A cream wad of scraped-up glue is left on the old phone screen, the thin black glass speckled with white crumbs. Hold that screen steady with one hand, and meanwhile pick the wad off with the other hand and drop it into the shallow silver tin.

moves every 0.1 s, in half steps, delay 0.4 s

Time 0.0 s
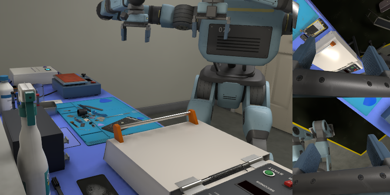C516 R486527563500600500404500526094e442496651 L552515497500600500596500473094e650491499

hold
R498502496 L497504500502496501500
R498504489500498500500 L490508503503492502500
R497510480500494500500 L484516505505486506500
R496514472500492500460 L475524506506480509460
R496518465500492500460 L470530507509474512460
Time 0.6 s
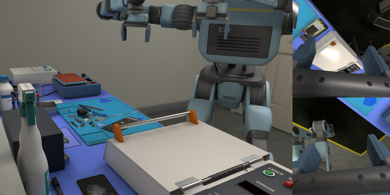C516 R486527562500600500404500526094e442496651 L552515497500600500596500474094e650491499

R497520460500490500461 L466534509510470513460
R496524459500490500500 L464538508512468514500
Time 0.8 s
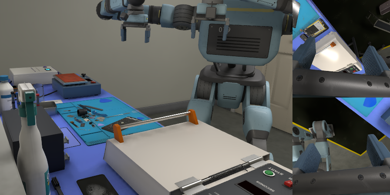C516 R486527561500600500403500525094e442496650 L551516497498600502597502477094e650491499

R494526458500490500500 L464538508512468514460
R496526459500488500500 L464538508510468513460
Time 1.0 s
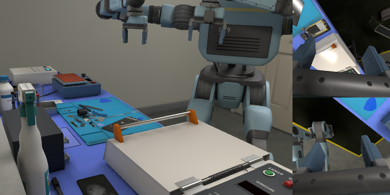C516 R486529557500600500402500522062e442495647 L548520498494600504599506486094e649494499

R496526459500488500500 L464538508510468513460
R496528462497490500500 L464540508512468514460
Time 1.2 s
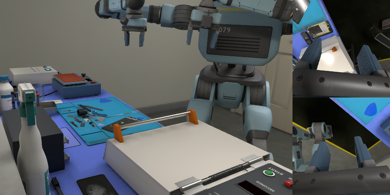C516 R485532553500600500402500518039e441494643 L544523499489599507599511498062e647497499

R496530462497490500500 L464538505512468514472
R496530462500490500500e503490462 L464538505512466514500
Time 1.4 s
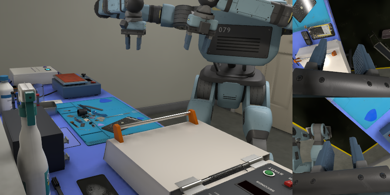C516 R485535548500600500401500514034e441494639 L540528500483598510598516511054e646501499

R496530462500488500500e503494462 L465538506512466514500
R498530463500488500500e502498467 L465538506509468514500
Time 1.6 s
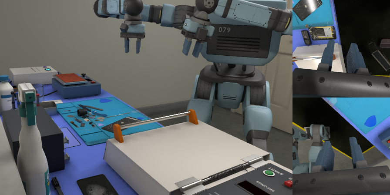C516 R484538544500600500400500510034e441493635 L536532501477597512595520524018e645505500

R496532465500490500500 L465540506509468514500
R495532464500490500500 L466540505512468514500
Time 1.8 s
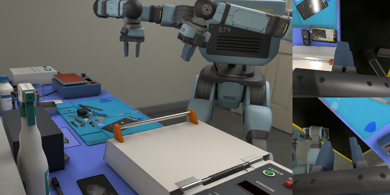C516 R484541540500600500400500506034e441493631 L532536501470595513590523537000e644509500

R496534465500488500500 L466538505512468514500
R496534465499488502500 L466538505510468513500
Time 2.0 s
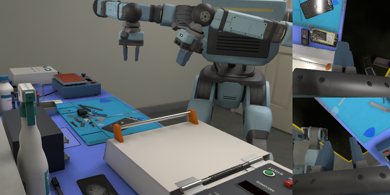C516 R483544535500600500400500501034e442492627 L528540502464592513583526550000e644513501

R496534465497490500500 L466538505510468513500
R498532466498490499500 L466538505512468514500
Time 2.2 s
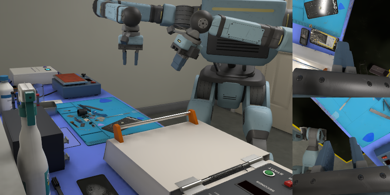C516 R483548532500600500400500497034e442492623 L524545503457590511575528560000e643517502

R497534468500490500500 L466538502512466514500
R498534466500490500500 L468540503512466514500
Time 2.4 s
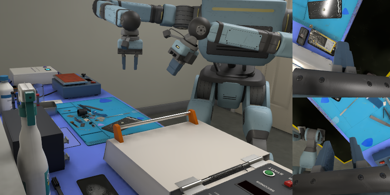C516 R483552528500600500400500493034e443493619 L520549503451587510565529570000e642521503

R497534468500490500500 L466540505509468514500
R497534468500488500500 L466540505509468514500
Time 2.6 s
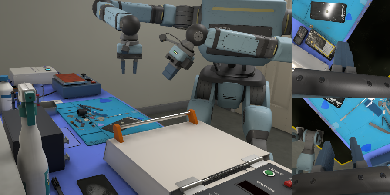C516 R482556524500600500401500489034e443494616 L517553504446584507554528579000e641525504

R495536466500488500500e510502467 L468540503512468514500
R496536465499490502500e511504466 L469538502512468514500
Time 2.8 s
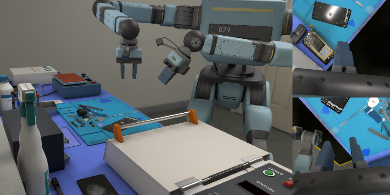C516 R482559520500600500401500485034e444495612 L513558504441581503542527587000e640528506

R498536466499490502500 L470538503510468513500
R498536469500488500500 L470540503510466513500
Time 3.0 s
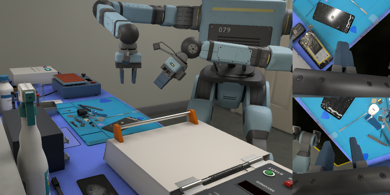C516 R482563516500600500402500481034e445496608 L509562505437577499530525592000e639532508

R496536469500488500500 L469540504510466513500
R496536469498490499500 L470540503512468514500
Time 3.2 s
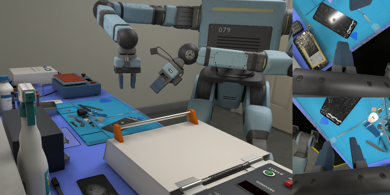C516 R481567512500600500403500476034e446497604 L505567505433574495517522596000e637536510

R497536468498490499500 L470540503512468514500
R499534472500490500500 L473538502510468513500
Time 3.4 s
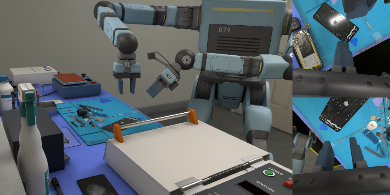C516 R481571509500600500404500472034e447498600 L502571505431571489503518598000e635540513

R499530474500492500500 L475532504509472512500
R498526479499492502500 L482526501506478509500e481514526
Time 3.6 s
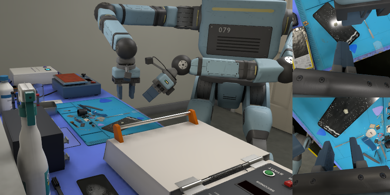C516 R480575505500600500405500468034e449500597 L499575506429568483490514599000e632544516

R498520483499494502500 L485522504505482506500e482502517
R498514489500496500500 L490516500504486505500e486498509
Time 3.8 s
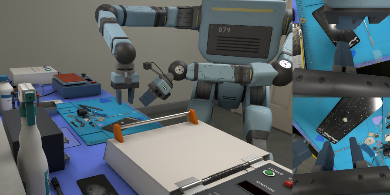C516 R480579502500600500407500464034e450502593 L495580506428566478478508597000e630548520

R499510492 L492512501502492504500e489496504
R499506494500498500500 L496506499502496501500e494494501
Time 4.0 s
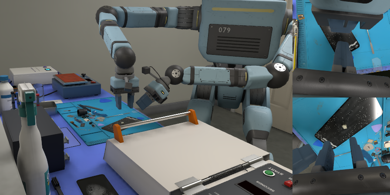C516 R480582499500600500408500462034e451503590 L493583506428563473468504595000e627551525

L498502499502498501500e497496500
L500500500
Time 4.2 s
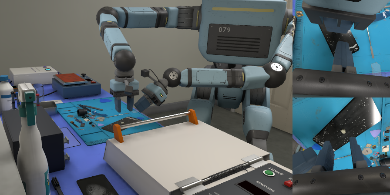C516 R480584497500600500409500460034e453504588 L491585506428562469462502592000e625552527

hold
hold
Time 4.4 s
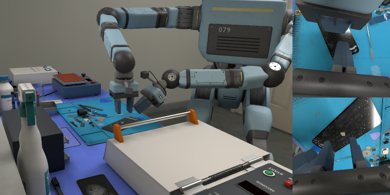C516 R480585497500600500409500459034e453505587 L491587506428562468459501591000e624551527

R500504500 L498508499
R498510499 L498518499
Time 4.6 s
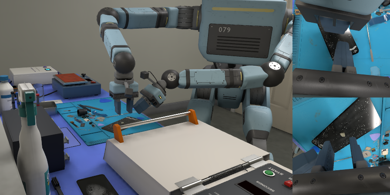C516 R480585497500600500409500458034e453505587 L491587506428562468459500591000e623551527

R497522500 L497524500
R497530500 L497526500
R500534500 L497524500
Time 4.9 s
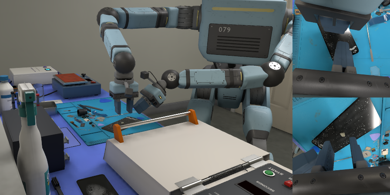C516 R480586497500600500409500458034e453505587 L491587506428562468459500591000e623551527

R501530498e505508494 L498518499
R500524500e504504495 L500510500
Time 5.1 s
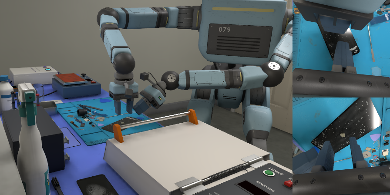C516 R479587496500600500409500458034e453506587 L490589506428562468459500591000e623551528

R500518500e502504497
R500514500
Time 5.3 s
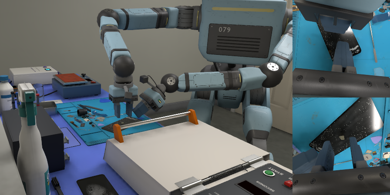C516 R479590497500600500409500458034e454507586 L490591506428562468459500591000e623552529

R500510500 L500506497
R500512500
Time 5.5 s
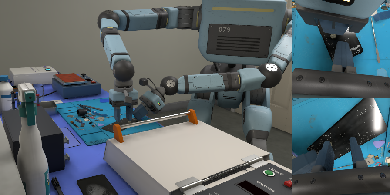C516 R479593496500600500409500458034e454508585 L490594506428562468459500591000e622553530

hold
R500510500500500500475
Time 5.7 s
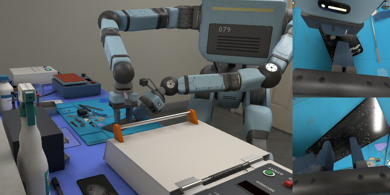C516 R479595496500600500409500458034e455509585 L490594506428561468459500591000e622553530

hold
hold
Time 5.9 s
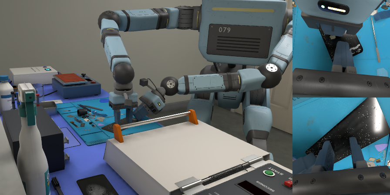C516 R479595496500600500409500458034e455509585 L490594506428561468459500591000e622553530

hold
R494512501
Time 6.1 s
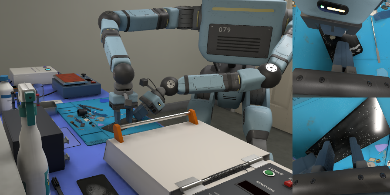C516 R479595496501600500409500458034e455509584 L490594506428561468459500591000e622553530

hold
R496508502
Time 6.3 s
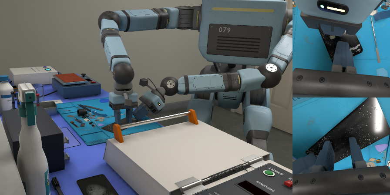C516 R480595496501600500409501458021e455509585 L490594506428561468459500591000e622553530

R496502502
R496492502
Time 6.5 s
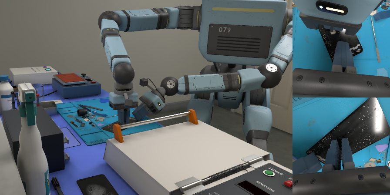C516 R480595496501600500409501458007e455509585 L490594506428561468459500591000e622553530

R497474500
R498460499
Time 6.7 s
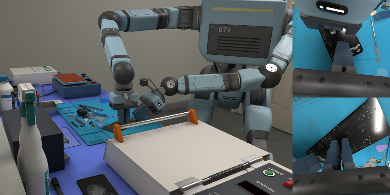C516 R480595496501600500409501458007e455509585 L490594506428561468459500591000e622553530

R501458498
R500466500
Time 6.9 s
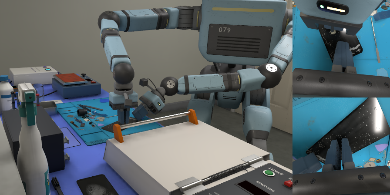C516 R479595497501600500409501458007e455509585 L490594506428561468459500591000e622553530

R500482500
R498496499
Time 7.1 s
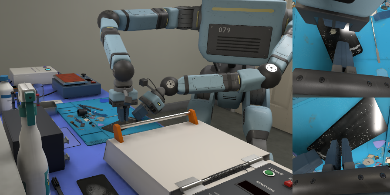C516 R479591497500600500409500458007e454508586 L490594506428561468459500591000e622553530

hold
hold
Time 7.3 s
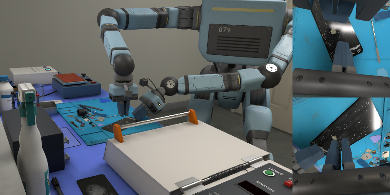C516 R479587496500600500409500458007e453506586 L490594506428561468459500591000e622553530

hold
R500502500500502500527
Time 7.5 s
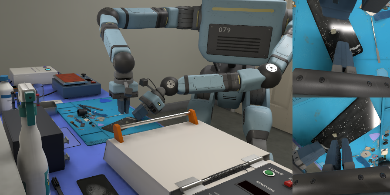C516 R479585497500600500409500458007e453505587 L490594506428561468459500591000e622553530

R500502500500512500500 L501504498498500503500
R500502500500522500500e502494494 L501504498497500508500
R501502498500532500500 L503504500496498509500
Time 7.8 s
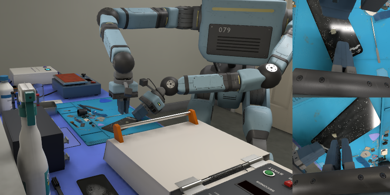C516 R479585496500600500409500458007e453506587 L490594506428561468459500591000e622553530

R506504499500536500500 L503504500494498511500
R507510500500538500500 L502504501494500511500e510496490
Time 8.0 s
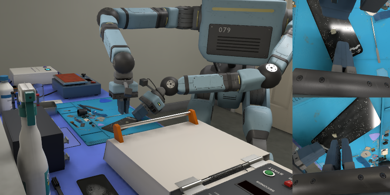C516 R479586497500600500408500460007e453506587 L490594506428561468459500591000e622553530

R508512499500538500500 L501504498496500509500e505474476
R510516500500538500500
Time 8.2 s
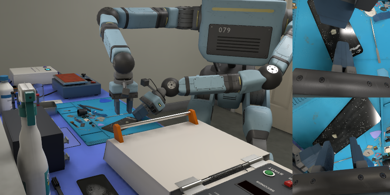C516 R479586496500600500405500469034e453505587 L490593506425558466459500591000e623554530

R510520500500536500500
R508522499500528500500
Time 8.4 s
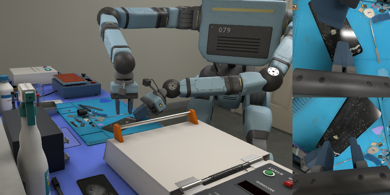C516 R480586497500600500401500483034e453505587 L490593507423553465459500591000e624556530

R507524498500520500500
R504524501500512500500
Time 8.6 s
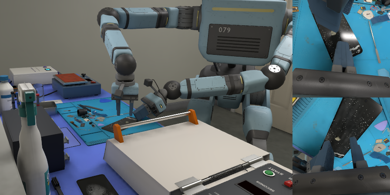C516 R481588496500600500400500498034e454505586 L490593506422550464459501591000e625554528

R502522501
R500518500
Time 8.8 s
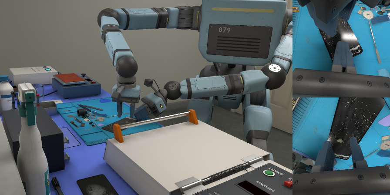C516 R482590496500600500401500511034e454507585 L490593506421550464459500591000e625553527

R500514500
R500510500
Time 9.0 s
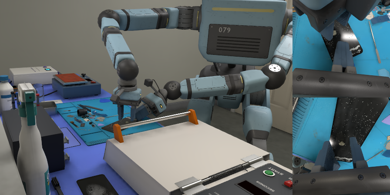C516 R483592496500600500402500518034e455508585 L490593506421550464459500591000e625553527

R498508499
hold
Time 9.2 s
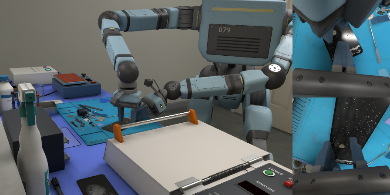C516 R483595497500600500402500519034e455509584 L490593506422550464459500591000e625553527

hold
R500500500500500500474
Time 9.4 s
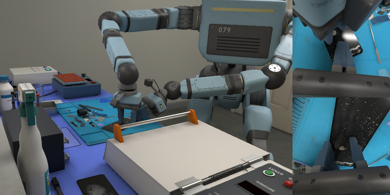C516 R483596497500600499402500519034e455510584 L490593506422550464459500591000e625553527

hold
hold
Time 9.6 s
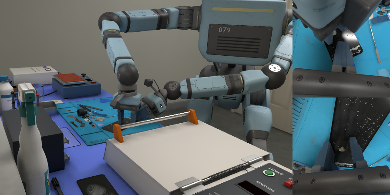C516 R483597496500600500402500519034e455510584 L490593506422550464459500591000e625553527

hold
hold
hold
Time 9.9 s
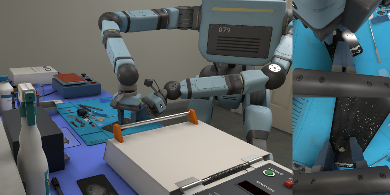C516 R483597497500600499402500519034e455510584 L490593506422550464459500591000e625553527

R500500500
R500494500
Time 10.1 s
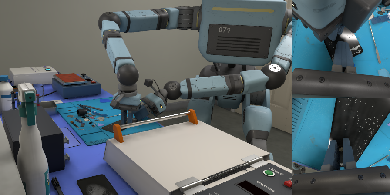C516 R483597497500600499402500519010e455510584 L490593506422550464459500591000e625553527

R498484499e500486497
R495470496
R492460497
R490460497
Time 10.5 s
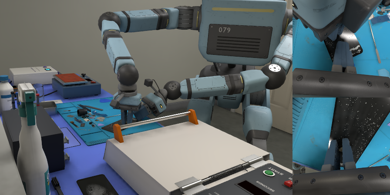C516 R483597497500600499402500519009e455510584 L490593506422550464459500591000e625553527

R490468497
R492480497
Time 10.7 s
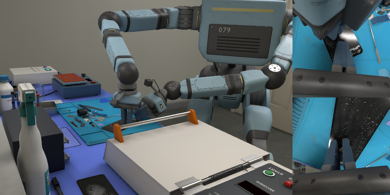C516 R483595496500600499402500519009e455509584 L490593506421550464459500591000e625553527

hold
hold
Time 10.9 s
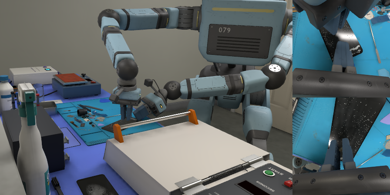C516 R482590496500600499402500519009e454507585 L490593506421550464459500591000e625553527

hold
hold
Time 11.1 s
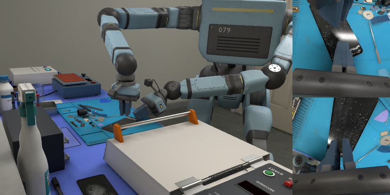C516 R481586496500600499402500519009e454505586 L490593506422550464459500591000e625553527

hold
hold
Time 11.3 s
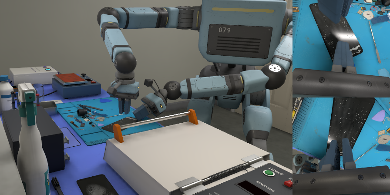C516 R480585496500600499402500519009e454505586 L490593506421550464459500591000e625553527

R500504500
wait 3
R486492502
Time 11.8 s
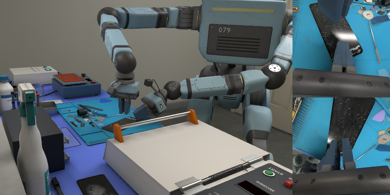C516 R481585496500600499402500519009e454505586 L490593506421550464459500591000e625553527

R470484507
R449480514
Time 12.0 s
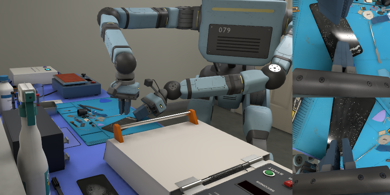C516 R481586496500600499402500519009e454505586 L490593506421550464459500591000e625553527

R432480521e483486532
R415480526e481486538
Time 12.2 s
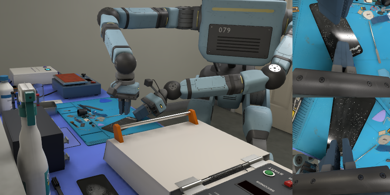C516 R480586496500600500402500519009e454505586 L490593506421550464459500591000e625553527

R403482530e480492547
R396488532e482496544
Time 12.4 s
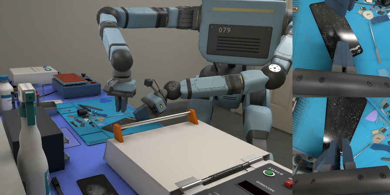C516 R476583497500600499402500519009e453505588 L490593506421550464459500591000e625553527

R396492532
R397496530
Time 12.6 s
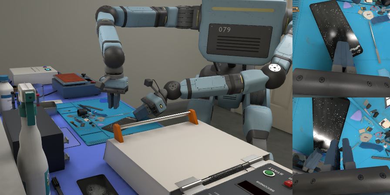C516 R468581499500600500402500519009e451503592 L490593506422551464459500591000e625553528

R397500530
R397502530 L501506498
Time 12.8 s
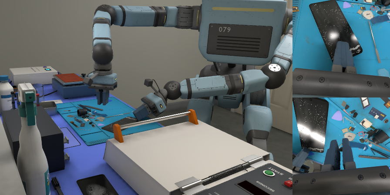C516 R457579503500600499402500519009e449502597 L490593506421550464459500591000e625553528

R397506530e495504514
R396512532e498502506
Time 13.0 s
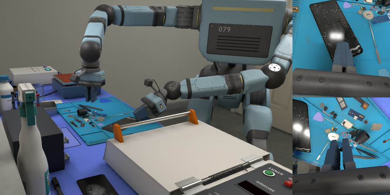C516 R445578507500600500402500519009e447502601 L490593506422550464459500591000e625553528

R400516530
R410520527
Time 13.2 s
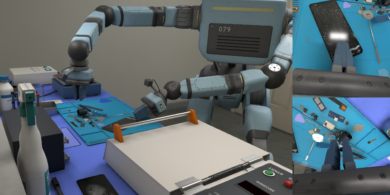C516 R434578510500600499402500519009e446503604 L490593506421550464459500591000e625553528

R423524522
R441524516
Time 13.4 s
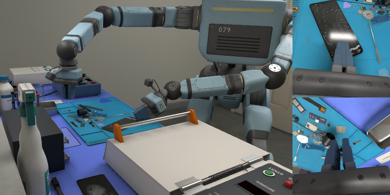C516 R422579514500600500402500519009e445504606 L490593506421550464459500591000e625553527

R456524512
R471522508
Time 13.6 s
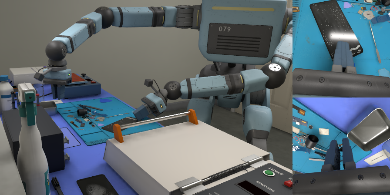C516 R412581517500600500402500519009e445504606 L490593506421550464459500591000e625553528

R484520505
hold
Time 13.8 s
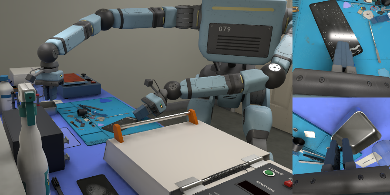C516 R404583519500600500402500519009e446507605 L490593506421550464459500591000e625553528

R497504500
hold
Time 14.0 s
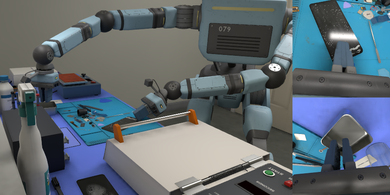C516 R400586521500600500402500519009e446509604 L490593506421550464459500591000e625553528

hold
R501512498
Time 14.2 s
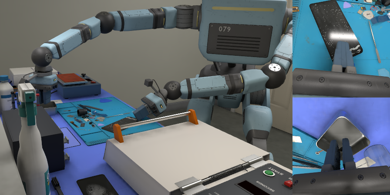C516 R398587521500600500402500519009e447510603 L490593506421550464459500591000e625553528

R500524500
R498532499
R498534499
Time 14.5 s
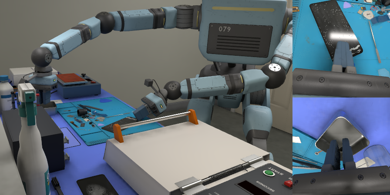C516 R398587521500600500402500519009e447510603 L490593506421550464459500591000e625553528

R501528498e504506488
R500518500500500500517
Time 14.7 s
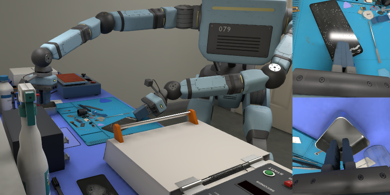C516 R398588521500600500402500519009e447511603 L490593506421550464459500591000e625553528

hold
hold
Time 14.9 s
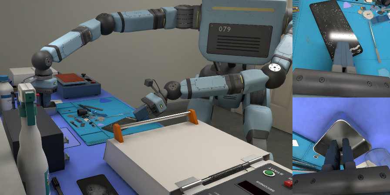C516 R398592521500600500402500519009e448513602 L490593506421550464459500591000e625553528

hold
hold
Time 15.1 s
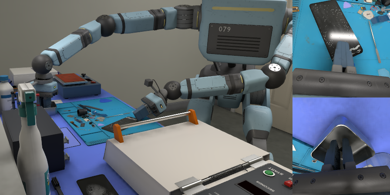C516 R398595521500600500402500519009e448514600 L490593506421550464459500591000e625553528

hold
R500490500 L500496500
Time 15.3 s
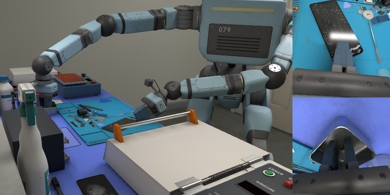C516 R398596521500600500402500519026e448514600 L490593506421550464459500591000e625553527

R500476500 L500484500
R500456500 L502462501
R500438500500498500540 L503446502500500500540
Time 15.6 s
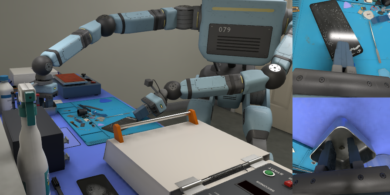C516 R398596521500600500402500519026e448514600 L490593506421550464459500591000e625553528

R506426502500500500540 L508438503500500500540e512472471
R511426506500500500540 L512436504500500500540e516470469
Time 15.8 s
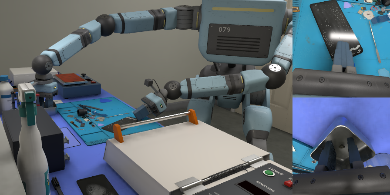C516 R398594521500600500402500519026e448513600 L490593506422551464459500591000e625553527

R516436509500500500540 L514440505500500500540e518476473
R519448512500500500540 L514450508502500501540e516482479
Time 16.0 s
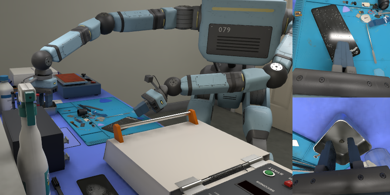C516 R398589521500600500402500518026e447511602 L491588506422551464459500591000e626552526

R517464510 L514464505500500500537
R514478508 L509478504
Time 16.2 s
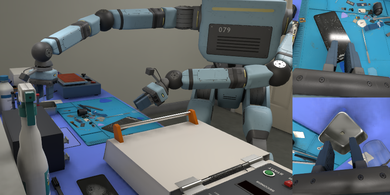C516 R399580521500600500402500518043e446508605 L492581507422551464458501591028e627549523

L503492502
R502498501 L500498500
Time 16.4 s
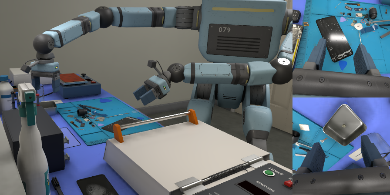C516 R401574523499600500402500518083e445504609 L493574508422551464458500591068e629546520

hold
hold
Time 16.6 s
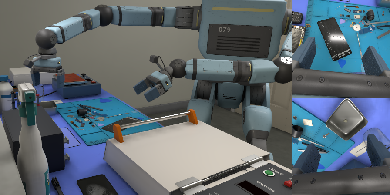C516 R403570524499600500402499518094e444502612 L495571508422551464459500591094e631544518

hold
R500502500
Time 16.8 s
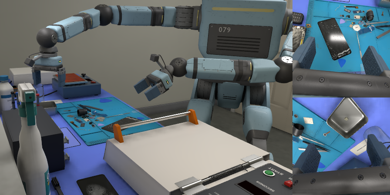C516 R403569524499600500402499518094e443502613 L495570508422551464459500591094e631544517

hold
hold
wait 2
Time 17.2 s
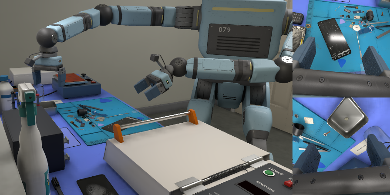C516 R403569524500600500402500518094e443502613 L495570508422551464459500591094e631544517

hold
hold
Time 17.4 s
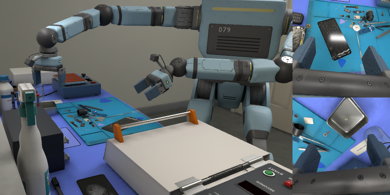C516 R403569524500600500402500518094e443502613 L495570508422551464459500591094e631544517

hold
hold
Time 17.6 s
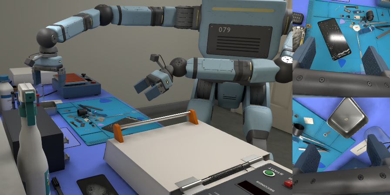C516 R403569524500600500402500518094e443502613 L495570508422551464459500591094e631544517

hold
hold
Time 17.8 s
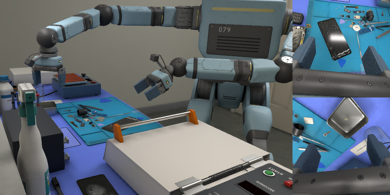C516 R403569524500600500402500518094e443502613 L495570508422551464459500591094e631544517

hold
hold
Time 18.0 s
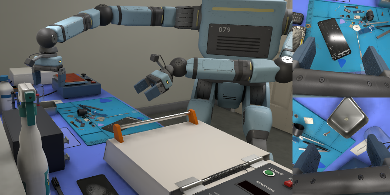C516 R403569524500600500402500518094e443502613 L495570508422551464459500591094e631544517

done
